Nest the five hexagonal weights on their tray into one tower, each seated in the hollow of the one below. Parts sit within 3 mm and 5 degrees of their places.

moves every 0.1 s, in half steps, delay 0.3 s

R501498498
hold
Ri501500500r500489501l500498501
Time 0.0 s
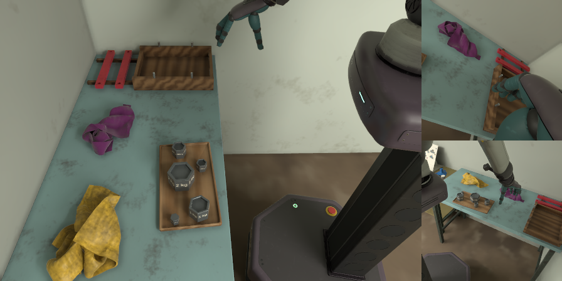C547 R526608448500600500401500516096t515488623i521606624m504606625r487607622l472604602e607487438

Ri502500500m501500500r500458494l502476507
Rm502500500r502436467l506446496
Rm502500500r503448447l507438468
Ri501500500r502475456l504461454
Rl502488462
hold
Rt500501500i500499500m500499500r500501495l501500494
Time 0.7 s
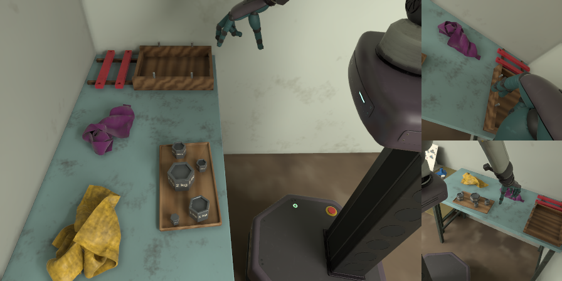C547 R526608448500600500401500516096t515488623i523606624m506606625r489543592l477551599e607487438

R501502494500498500500t500512501i500485501m500488500
R498506486502496501500i500485501l500500499
R493514466502490501500t500514501i500487500m500488500
R487522446500484500500t500506500i500496500m500495500
R480532421500476500500t500505500i500498500m500495500
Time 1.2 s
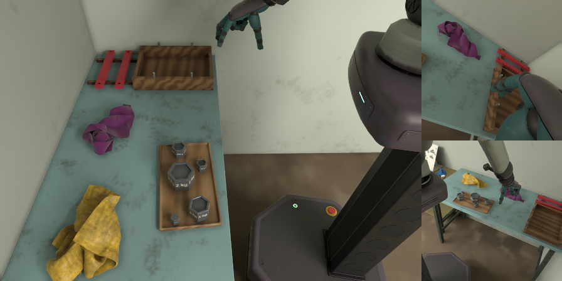C547 R526608448500600500401500516096t515491624i524601625m506603625r490540568l479539560e607487438

R476540402500468500500t500504500i500498500m500499500
R473546389500464500500t500511500i500495500m500496500r500500498l500500498
R471548382500462500500t500501500i501500500m500498500r500500499l501500500
R471550382500462500500t500498500i500502500
R472552380500462500500i500503500l500500501
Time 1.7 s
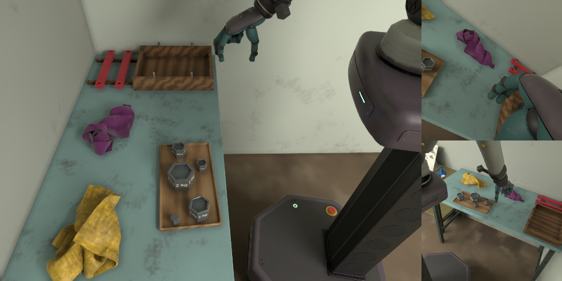C547 R523614436500600500400500502070t515504624i523588625m506591625r490540567l479539560e603492443

R472552380500462500500
R472552380500462500500e403562516
R471550382500462500500
R473552383500462500500
R471552382499462502500
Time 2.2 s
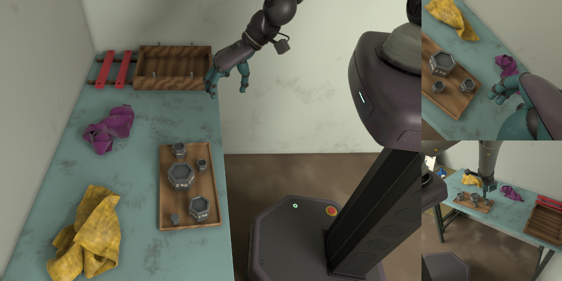C547 R516625411500600500403500474068t515505624i524589625m506589625r490540566l479539559e587503450

R471552382499462502500
R471552382500462500500
R473552383500462500500
R473554383500462500500
R475554384499462502500
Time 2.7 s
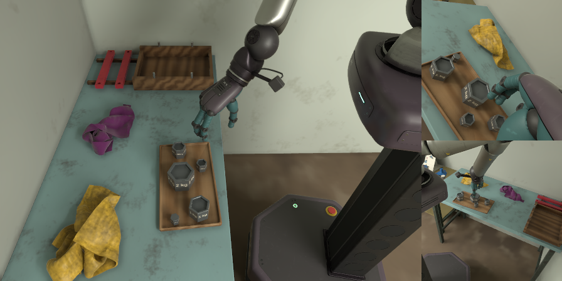C547 R510637386500600500415500448069t515505624i524589625m506589625r490540566l478539560e563516448

R476554391500464500500
R477552400500466500500
R483546420500474500500
R489536445499480502500
R496522470
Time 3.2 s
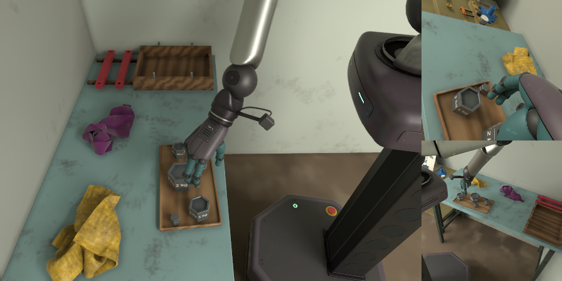C547 R503649361500600500433500426069t515505624i524589625m506589625r490540566l478539560e539528435

hold
hold
R500500500500500500500
hold
hold
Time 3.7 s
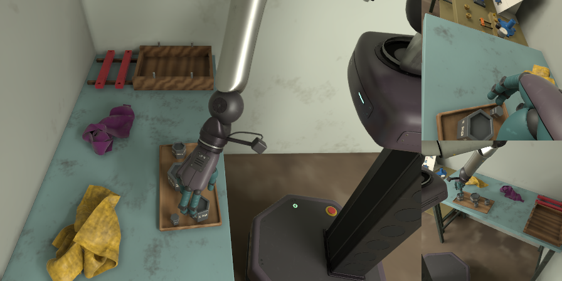C547 R500656349500600500444500417069t515505624i524589625m506589625r490540566l478539560e529535426

hold
hold
hold
R501496503
hold
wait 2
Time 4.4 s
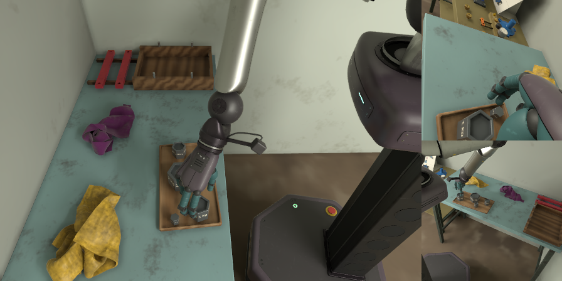C547 R500656349500600500444500417069t515505624i524589625m506589625r490540566l478539560e529535426

R502502501t500501500i500499500m500499500
R501516503500506500500t500505500i500495500m500495500e505524513
R499532506500512500500e507544518
R499544506500512500500t500505500i500495500m500495500e503556512
R500546504500508500500t500504500i500495500m500495500
R501542503t500504500i500495500m500495500
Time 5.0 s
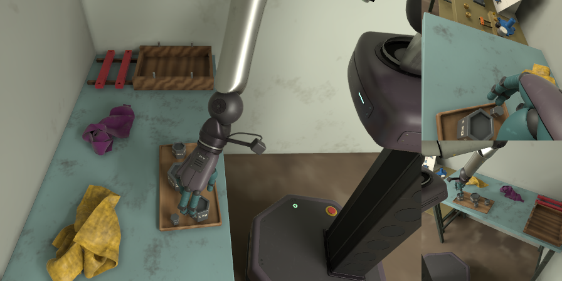C547 R500657349500600500443500418064t515508624i524586625m506586625r490540566l478539560e530536426

R502534501t500504500i500495500m500495500
R502520501t500504500i500495500m500495500
Rt500504500i500495500m500495500
Rt500504500i500500499m501500500
Rt500504500i500501500
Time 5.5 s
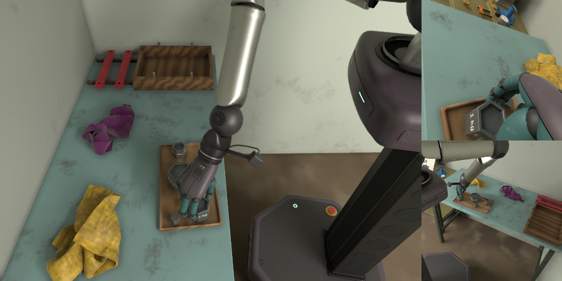C547 R500666350500600500439501421050t515514624i524579625m506579625r490540566l478539560e530546428

Rt500507499i500496500m500495499
Rt502523495i499486498m499486496r500500498l501500498
Rt504537488i498478495m499478493r500500497
Rt504541485i498477494m499478492l501501497
Rt504542484i498477494m499477492r500500497
Rr500500497l501500498
R502490501l500500498
R501478503r500500497l500500498
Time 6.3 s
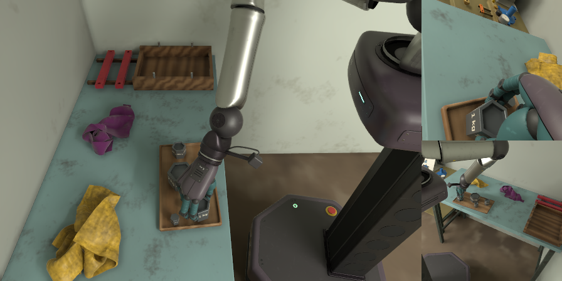C547 R500667350500600500439501421042t515519624i524576625m506576625r490540563l479540557e530548428

R498458505499502502500
R495434511499506502500r500501497l500501498
R485416528499514502500
R474402548500520500500
R461416572500526500500r500501498l500501498
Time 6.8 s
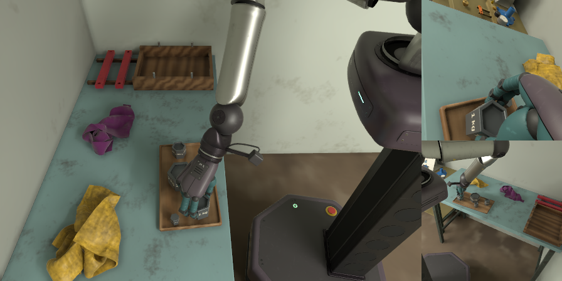C547 R500664351500600500439500421042t515519624i524576625m506576625r490540559l479540554e530545428

R452438588500528500500
R452474593500526500500
R454496584500522500500r500502499
R468512562500518500500
R481516538500512500500
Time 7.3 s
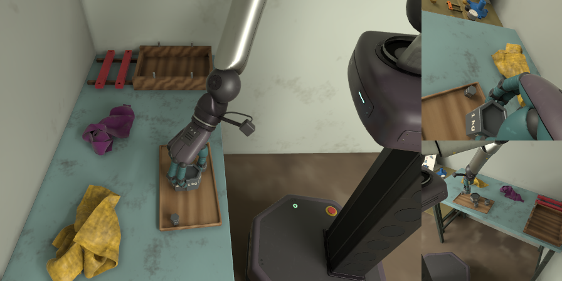C547 R493648364500600500426500432042t515519624i524576625m506576625r490541556l478542551e536528432

R493510516
hold
hold
hold
R500500500
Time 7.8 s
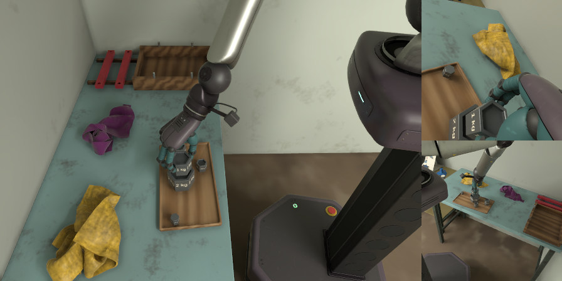C547 R487652374501600500420500440042t515519624i524576625m506576625r490543556l478542551e540530436

R499508502
R499514502
R502514501
R503512499
R502506501
hold
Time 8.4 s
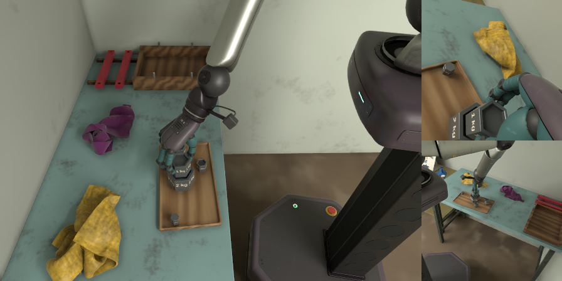C547 R486654375500600500420500440042t515519624i524576625m506576625r490543556l478542551e539532437

hold
hold
R503500499t501523495i499488498m500488497
R503496499t499500500i500499500m500499500
R502488501t500498500i500502500m500502500
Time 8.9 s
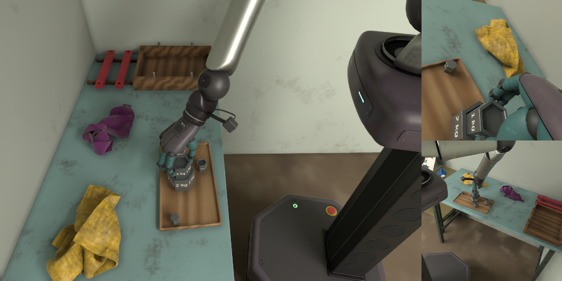C547 R486656375500600500420500440042t515519624i524576625m506576625r490543556l478542551e539534437

R501474503t500496500i500504500m500504500
R500452509t500490499i500510500m500509499r500499502l500499501
R500434520m500509499r500496503l501497503
R497432542500498500500t500495500i500503500m500503500r500499505l501498505
R491446568500494500500t500501500i500498500r500499504
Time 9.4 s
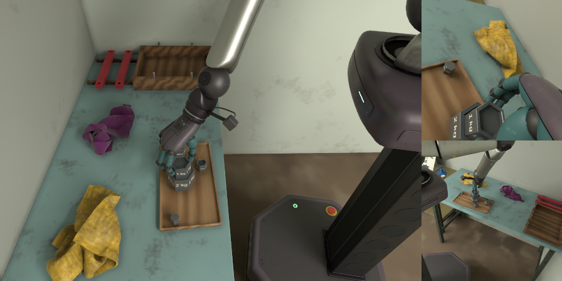C547 R486654375500600500420500440049t515515625i524579625m506579626r490543556l478542551e539533437

R488484591500490500500r499501505l500500502
R487522604500488500500r500499505l500500502
R489558594500488500500
R492574573500490500500r500500502
R496568544500492500500r500500501l500500502e502566516
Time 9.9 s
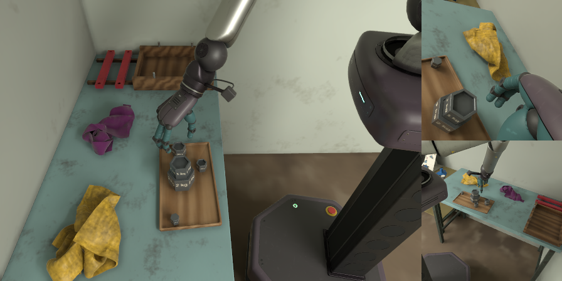C547 R484644387500600500422500437059t515510624i524583625m506584626r490541562l478539556e545521439

R498552523
R501528507
Rl501500501
hold
hold
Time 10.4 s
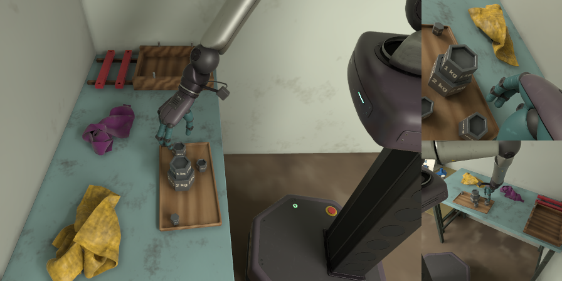C547 R483657400500600500426500433058t515510624i524583625m506584626r490540566l478539559e549535445

hold
hold
R501498498
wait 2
R501512498t500506500i500495500m501495500
R501528498
R501540498i500495500m500495500
R503544499t500504500i500495500m500494500
R503538499t500504500i500495500m500494500
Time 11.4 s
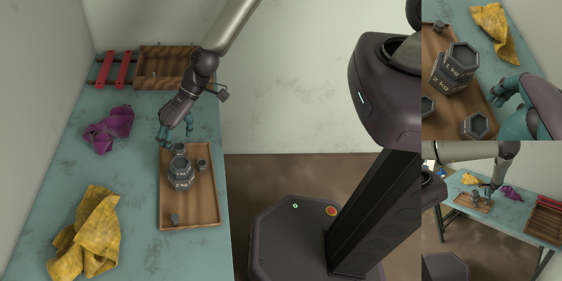C547 R483658400500600500426500433057t515511624i524582626m506583626r490540566l479539559e548536445

R503530499i500495500m500494500
Rt500503500i500494500m500494500
R500506500t500504500i500494500m500494500
Ri500494500m500494500
Rt500500501i499499499m500499499
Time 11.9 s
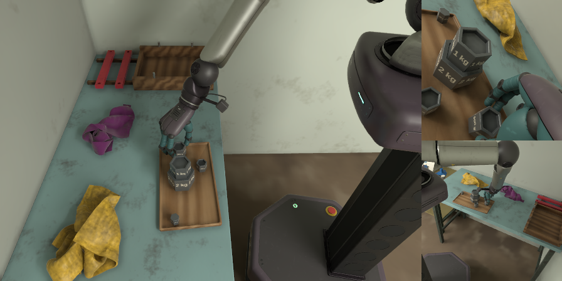C547 R483667399500600500426500433040t515518624i524574626m506573626r490540566l479539559e548545446

Rt501511498i499495499m500495498r500500499l500500499
Rt502523494i498490497m499490496r500500497l500500498
Rt503532490i498485496m499485495l501500497
Rt502530490m499486494r500500497
Rt502531490i498483495m500484494r500500497l501501497
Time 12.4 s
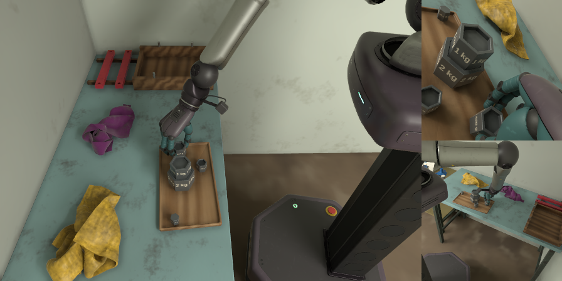C547 R483668400500600500426500433033t515521624i524569625m507569625r490540565l479539559e548546445

Rr500500497
R503488499r500500497l500500498
R503474499r500500497l500500498
R502448496
R502424490500502500500
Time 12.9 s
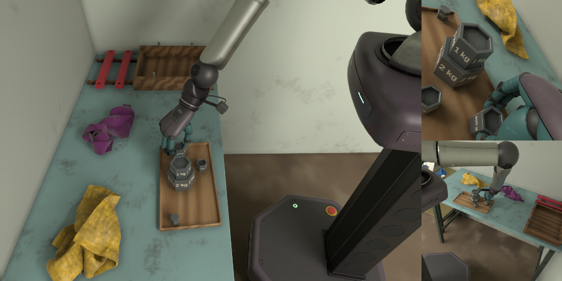C547 R483668400500600500426500433031t515522624i523568625m507568625r491540561l479540555e548546446

R503398477500506500500i499485496r499501498l500501498
R506384461500508500500
R509388436500510500500
R515406412500510500500
R517444398500510500500r500502499l500501499
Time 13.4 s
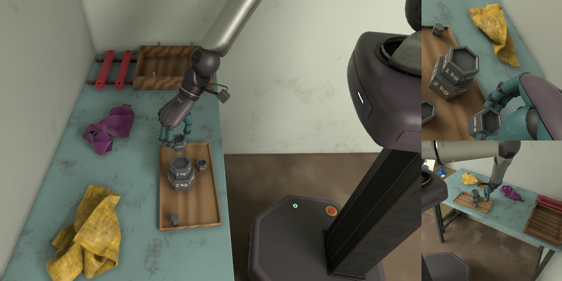C547 R483655397500600500425500434031t515522624i524568625m507568625r490541558l479540552e548535445

R517476398500508500500
R513502422500506500500
R509514451500504500500
R505512478
hold
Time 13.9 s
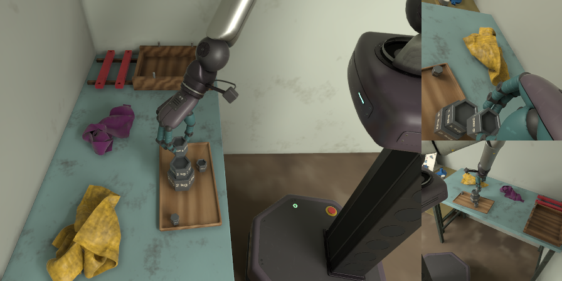C547 R486641379500600500420500439031t515522624i524568625m507568625r490542556l478542551e544518436

R501498498
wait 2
R503492499
R503488499
R503484497504500506500
R502484495508500512500
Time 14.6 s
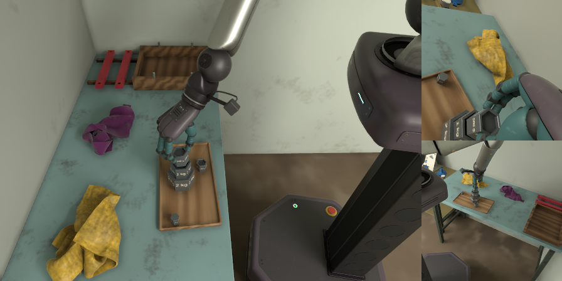C547 R486643374500600500420500441031t515522624i524568625m507568625r490543556l478542550e541521434

Rt504532489m498485494
hold
hold
hold
hold
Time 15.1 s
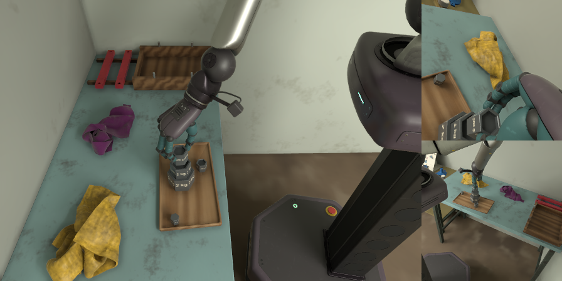C547 R486641374496600503420498441031t515522624i524568625m507568625r490543556l478542550e541520434

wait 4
R504504502500498500500
R504512502500496500500
R504518502
R502518501500496500500
R502514501
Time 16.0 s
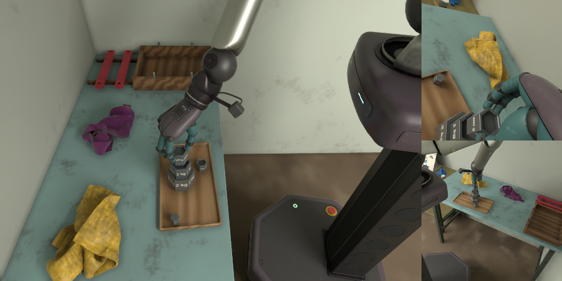C547 R486641374495600504420498440031t516522624i524568626m506568625r490543556l478542550e541520435

R502510501
hold
R502500501
hold
hold
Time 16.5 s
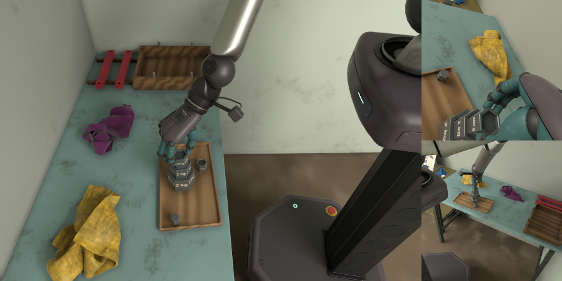C547 R486645374495600503421498438031t516522624i524568626m506568625r490543556l478542550e541525436

R503500499t501516496i499492498m500492497
R503496499t500501500i500499500m500499500
R503486499503500499500t500498500i500502500m500502500
R501474498503500497500t500497500i500505500m500504500
R501460498t500492499i500511499m500511499r500499502l500499501e500452480
R503452499t500490500i500512500m500512500r500497503l501498505
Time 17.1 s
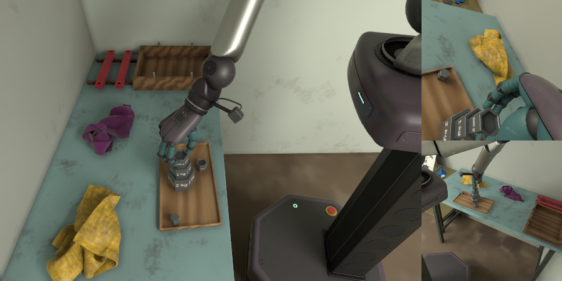C547 R486646374495600503421498438032t515521624i524568626m506568626r490543556l478542550e541525436

R502454501t500494500i500508500m500509500r500498506l500499504
R502462501t500499500m500503500r500499504l501498504
Rr500500503l500499504
R503490499r500500502l501499504
R502496501i499499500r500500502
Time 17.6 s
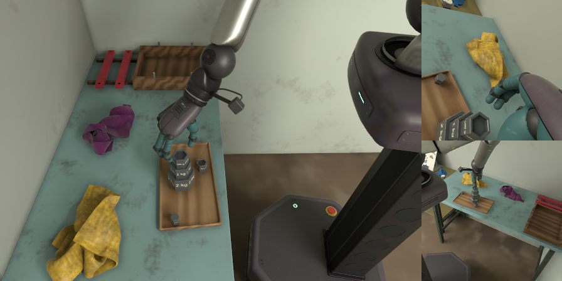C547 R486638374496600505421500438055t515511624i524581626m506581625r490540559l478540554e541516433

Rr500500502
Rr500500502l500500501
Rr500500502
Rt500498501i500504501m500495498
Rt499490501i497512501m499482489
Rt500482500i495519499m499468471
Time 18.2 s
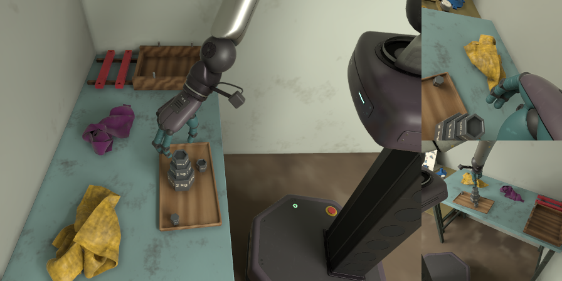C547 R486635374496600505421500438053t515513624i523581626m506581625r490540565l479539559e542513432

Rt500479498i494520497m500469458
Rt500484498i494514497m501483464
Rm501494478
hold
Rm500499496
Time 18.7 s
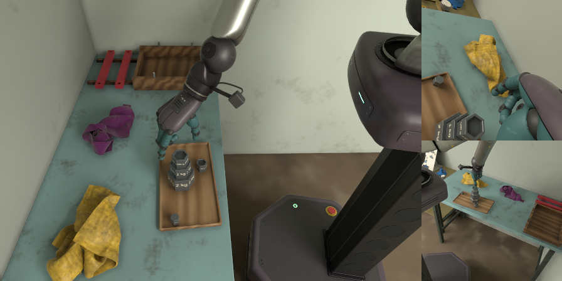C547 R486635374496600505421500438066t515493624i518602625m506546589r490540566l479539559e542513432

R502498501500502500500t500505501i500490502
R505492502500506500500t500511501i500488502
R512482508500512500500t500515501i500484501
R520466518500522500500t500513500i500488500
R530454526498532499500t500512500i500489500
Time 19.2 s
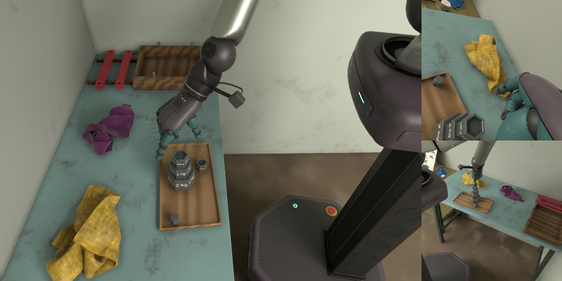C547 R486635374496600505421500439067t515490624i515601625m506544574r490540566l479539559e542513432

R539456535498540499500t500513500i500489500
R543468541498542499500t500509500m500500499
R543500541498542499500t500504500i500496500m501500500
R538530537496542498500t500503500i500498500m501500500e518546543
R530556526496542498500t501509499i501490499m500500499r500500499l500500499e501578547
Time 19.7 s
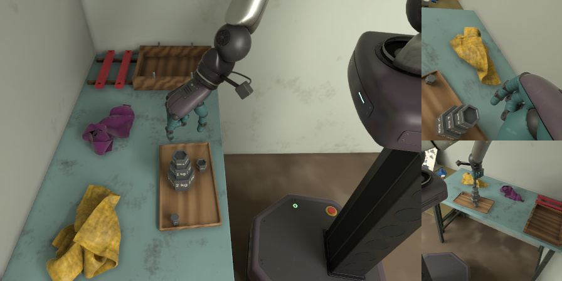C547 R492628379498600505410500456036t515511624i515581625m506544574r490540566l479539559e548506432

R522568519498544499500t500502500i500499500m499500500r500500501l501500500
R517574512498544499500
R512576508498544499500m500500501r500500501l500500501
R508576506497544501500e476606515
R506576505499542502500i500501500e478608510
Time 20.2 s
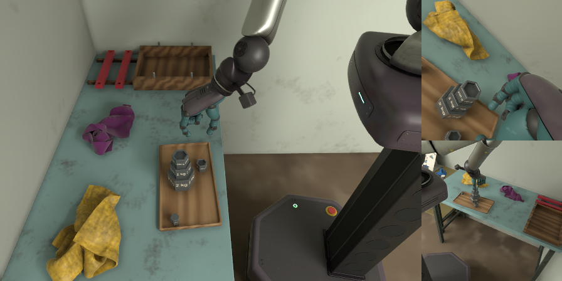C547 R498636385500600503401500487026t515518624i515574625m506544574r490540566l479539559e551515441

R505572502499540502500e481602504
R504566502500536500500e483590499
R504554502500532500500
R504544502499526502500
R503526499499516502500
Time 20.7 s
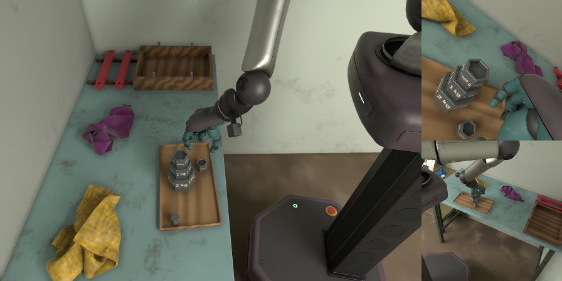C547 R500653386500600501402500519030t515516624i515578625m506544574r490540566l478539560e546537444

R503512499
hold
hold
hold
R500512500t500505500i500495500
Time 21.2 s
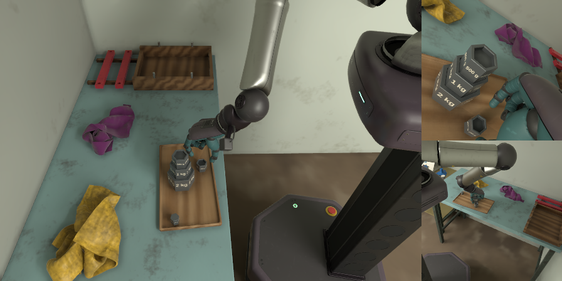C547 R500660387500600500406500533030t515516624i515578625m506544574r490540566l478539560e545549443

R498524499
R498534499500502500500t500505500i500495500
R501536498t500504500i500495500
R502532501t500504500i500495500
R503526499t500504500i500495500e503528499
R502516501t500504500i500495500e504518502
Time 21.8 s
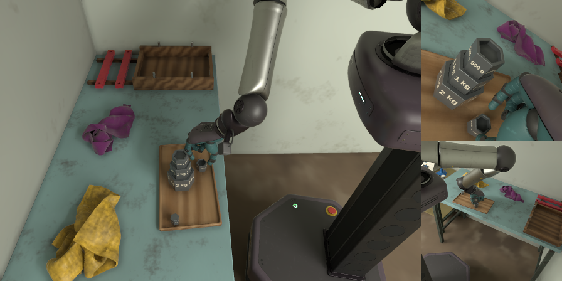C547 R500664386500600500406500533023t515521624i515573625m506544574r490540566l478539560e544552442

Rt500504500i500495500
Rt500504500i500495500
Rt500500499i500495500
Rt500504499i500496499
Rt500510498i501490497m500500497r500500498l501501498
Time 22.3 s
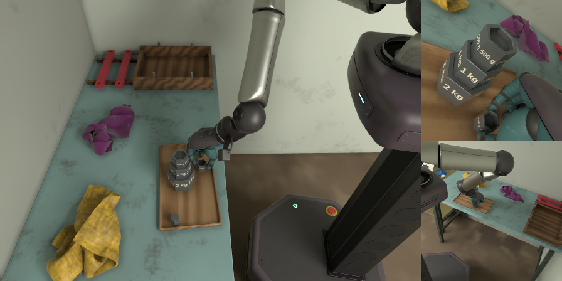C547 R500669387500600500406500534014t515526625i515566626m506544574r490540566l478539560e544557442

Rt501517496i502486495r500500497
Rm500500497l501500497
Rt502517495i503485495m500500497r500500497l501500497
R501496498m500500497r500500497
R501486498i502485495m500500497r500500497l500500498
R501472498m500500497r500500497l500500498
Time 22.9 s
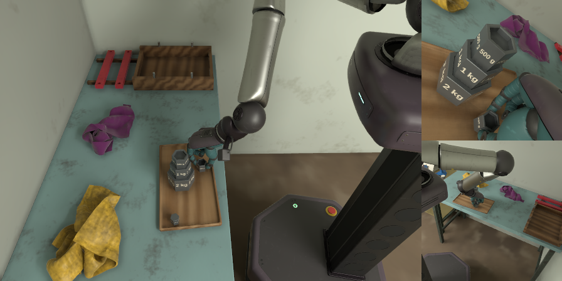C547 R500669387500600500406500534012t515527624i515564625m506544571r490540564l479539557e544557442

R502454501
R502440501m500500497r500501497l500501498e507452510
R502416501
R500396500500502500500m500500497l500501498
R497382497500504500500e512400503
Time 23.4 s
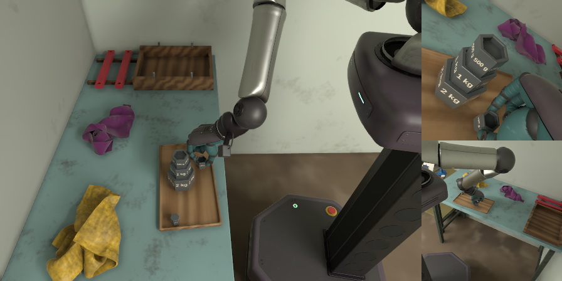C547 R500664387500600500406500534012t515527624i515564625m507544567r490540559l479540554e544554442

R491380490500506500500m500501498r499501499e511402496
R474394475500506500500e496418481
R457414459500506500500t501516496l500501499e476440465
R440450447500506500500r500501499e457474454
R439482445e449502451
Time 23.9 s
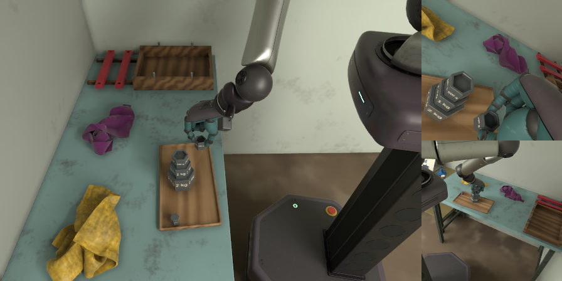C547 R499642386500600500407500536012t515528624i515564625m507544563r490541557l479541552e546536443

R453508457500504500500e457520463
R473518473
R490514489500502500500
hold
hold
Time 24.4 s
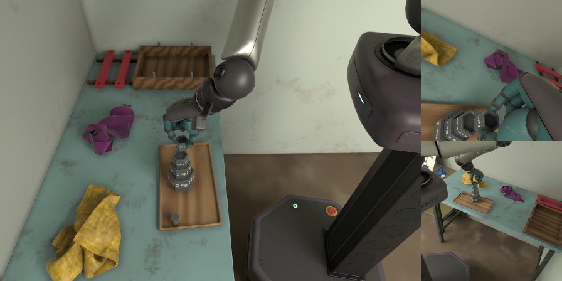C547 R487635376500600500408500539012t515527624i515564625m507545563r490542556l478542551e538530435

R502498501
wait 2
R500506500
R499514497
R499520497
R501520498
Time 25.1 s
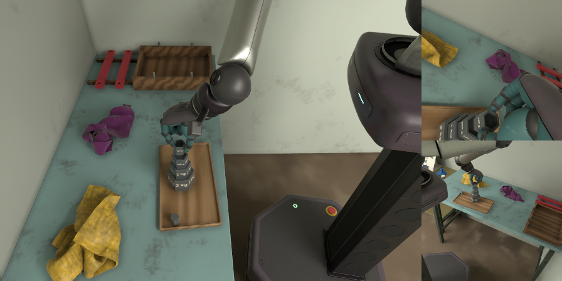C547 R486636375500600500408500540012t515527624i515564625m507545563r490542556l478542551e536532433

R500516500
R503512499
hold
hold
hold
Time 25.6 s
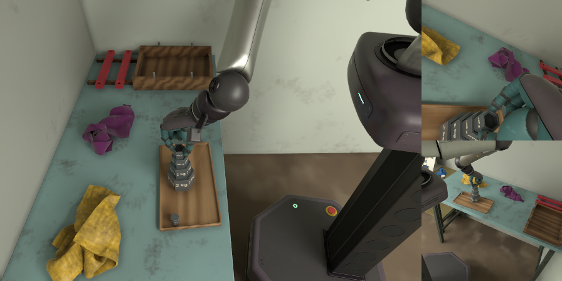C547 R486640375500600500408500540012t515527624i515564625m507545563r490542556l478542551e535535433

Rt501512497i502488497r500501500
R502496501t501504499i501496499
R502488501t500499500i500501500r500499500
R502476496t500497500i500503500r500499500
R501460483t500495500i500505500e500478496
R499450462500498500500t500492500i500509500m500499505r500500503l500498504e491474485
R497460433500494500500t500494500m500498507r500499504l500499503e474488464
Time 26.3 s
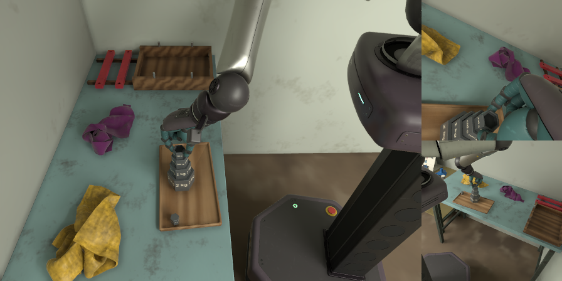C547 R486640375500600500408500540015t515526624i515565626m507545563r490542556l478542551e535535432

R496484406500488500500t500497500i500504500m500498508r500499508l501498506e456506446
R497522394500484500500m500500506e444538429
R495552393500482500500m500501504l500500503e442560424
R497582409500482500500r500500502l500500502
R498598427500482500500l500500502
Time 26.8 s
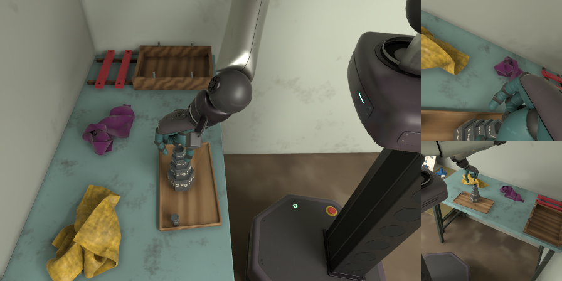C547 R485634362500600500407500536025t515519624i515574626m507543571r490540562l479540556e531532427

R500604450500484500500m500500501r500500501
R501600468499486502500e484574467
R503578484499488502500e494562480
R502554495e500546491
R503528499
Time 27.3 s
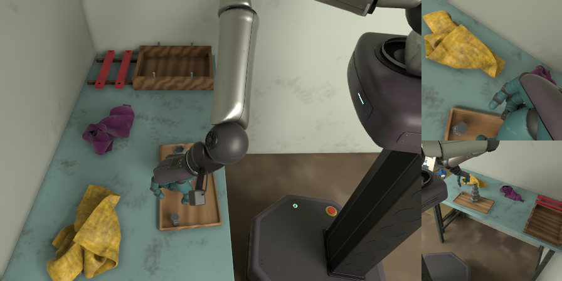C547 R484652345501600501403500524025t515519624i515574626m507544574r490540566l479539559e521546412

R502512501500498500500
hold
hold
hold
hold
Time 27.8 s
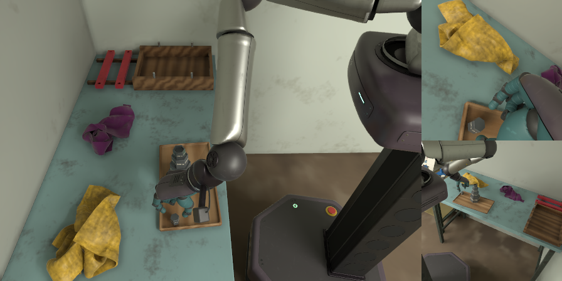C547 R484662344500600501402500519025t515519624i515574626m507544574r490540566l479539559e520555410

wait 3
R500508500t501505500i500494500
R499520502
R500528500t500505500i500494500
R502530501t500504500i500494500
R502528501t500504500i500494500
R501522503t500504500i500494500
R502512501t500504500i501494500
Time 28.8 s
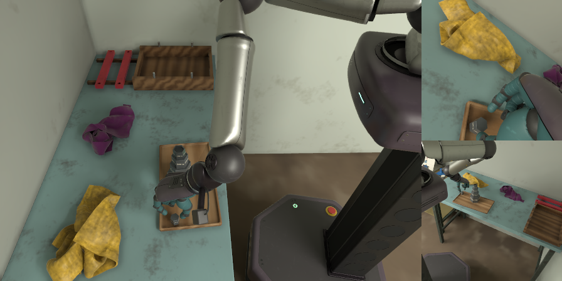C547 R483665344500600501402500519018t515523624i515569626m507544574r490540566l479539559e520557409

R502504501t500504500i501494500
Rt500505500i501494500
Rt500502499i500496499
Rt500507498i500493497m500500498r500500499l500500499
Rt501511497i502489496m500500497r500500497l501500497
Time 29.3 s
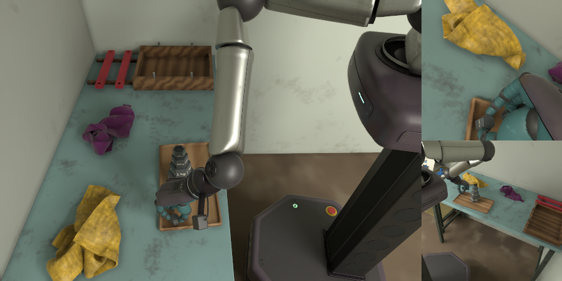C547 R483669344500600501402500519009t515528625i516561626m507544574r490540566l479539559e520560408

Rt501512497i502489496
Rt501513497i502488496m500500497r500500497
Rm500500497r500500497l500500498
Rm500500497l500500498
R502488501m500500497r500500497l500500498
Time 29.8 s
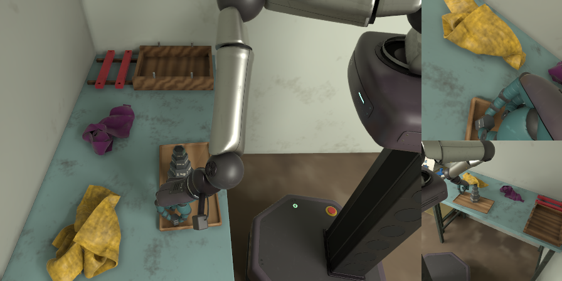C547 R483669344500600501402500519007t515529624i516559626m507544572r490540563l479539557e520560408

R501474503m500500497r500500497l500501498
R502448505497502501500e503470517
R502424510498506499500m500500497r500501497l500501498e506452527
R503400523500510500500e511434535
R504384535500512500500
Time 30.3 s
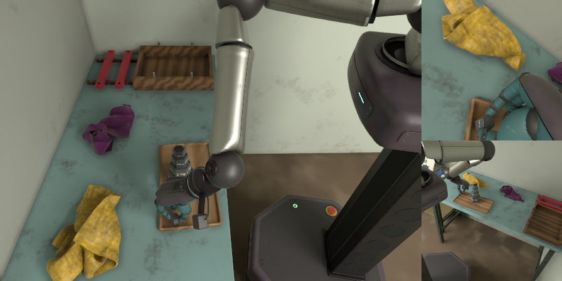C547 R483668344500600501402500519007t515529624i516559626m507544567r490540559l479540554e519559408

R505378553500514500500m500501498r499501499l500501499
R506382566500516500500e538408558
R506394584500516500500e551412568
R508408595500516500500r500502499e561420573
R508432604500514500500e567432571
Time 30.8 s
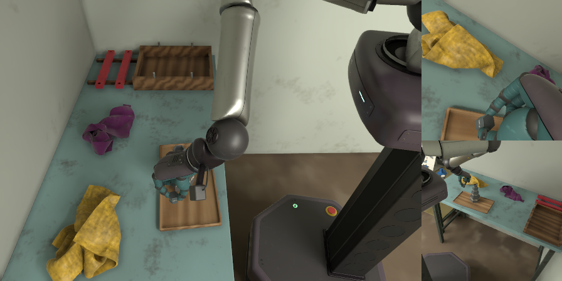C547 R484647349500600500403500526007t515529624i516559626m507544564r490541557l478541552e522544416

R508458600500514500500e562450563
R507488578501510498500e544478544
R506506546500508500500e521498522
R504514521e507508510
R501508507
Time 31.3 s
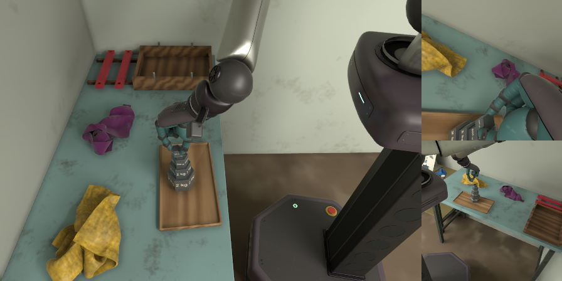C547 R485629369500600500407500537008t515529624i516559626m507545563r490543556l478542551e535527431

hold
hold
R501506498
R501514498500502500500
R501520498
R500520500
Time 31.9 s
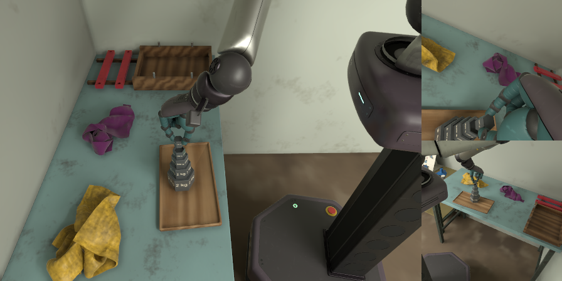C547 R486631375500600500408500540008t515529624i516559626m507545563r490543556l478542551e538527434

R502516501
R502512501
R502506501
hold
hold
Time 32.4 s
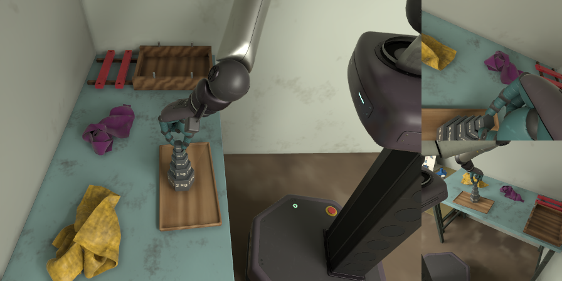C547 R485634375500600500409500541008t515529624i516559626m507545563r490543556l478542551e536530433

hold
Rt501506498i501494498
R502494501t499500500i500499500
R502484501t500498500i500502500
R503472499t500496500i499504500e507482503
R503450499t500490500i499513500m500500502r500499502l500499501e514466504
R505430498t500479500i499524500m500501504r500496504l500500503e522448505
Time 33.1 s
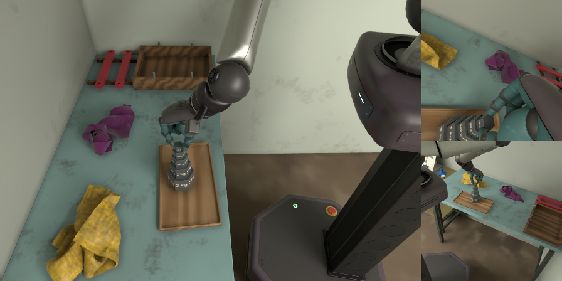C547 R485635375500600500409500541010t515528624i516560626m507545563r490543556l478542551e536531433

R512414497t500484500m500499504r500499505l500499503e526438501
R524410491i500512499m499498508r500499503l501497504e530432500
R535418485t500498500m499498507r500501505l501498505e528440497
R541432481e525448498
R533458486m500500503
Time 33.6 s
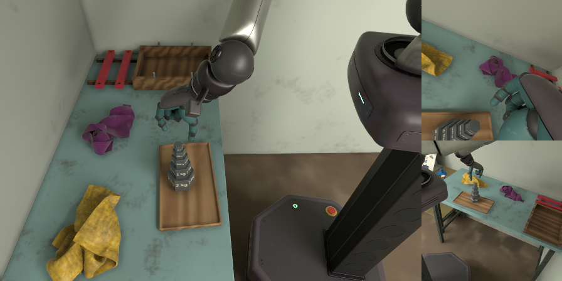C547 R486622374500600500409500541039t515510625i515583626m507545567r490541560l478541554e539523434

R518480493r500500502l500500502
hold
Rr500499501
R502498501r500499501
hold
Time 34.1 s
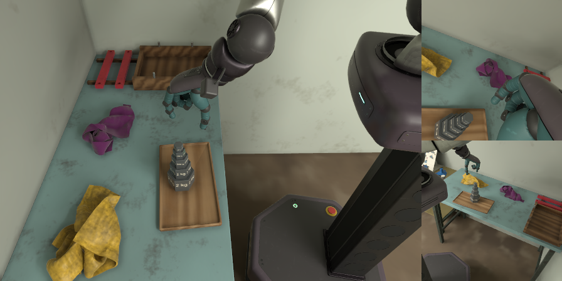C547 R492611372500600500409500541040t515509625i515584625m506543574r490541565l478539559e544513433

hold
hold
hold
hold
hold
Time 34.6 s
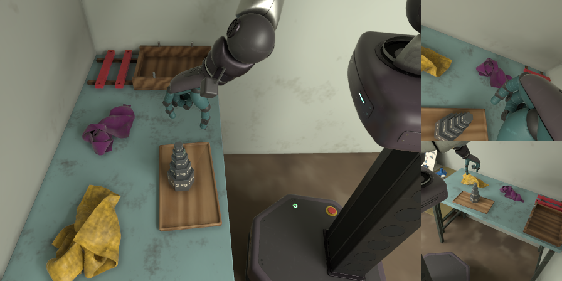C547 R492611372500600500409500541040t515509625i515584625m506543574r490540566l478539560e544512433

hold
hold
hold
hold
hold
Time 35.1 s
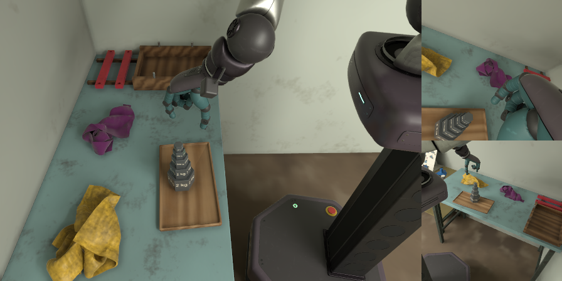C547 R492611372500600500409500541040t515509625i515584625m506543574r490540566l478539560e544512433

done
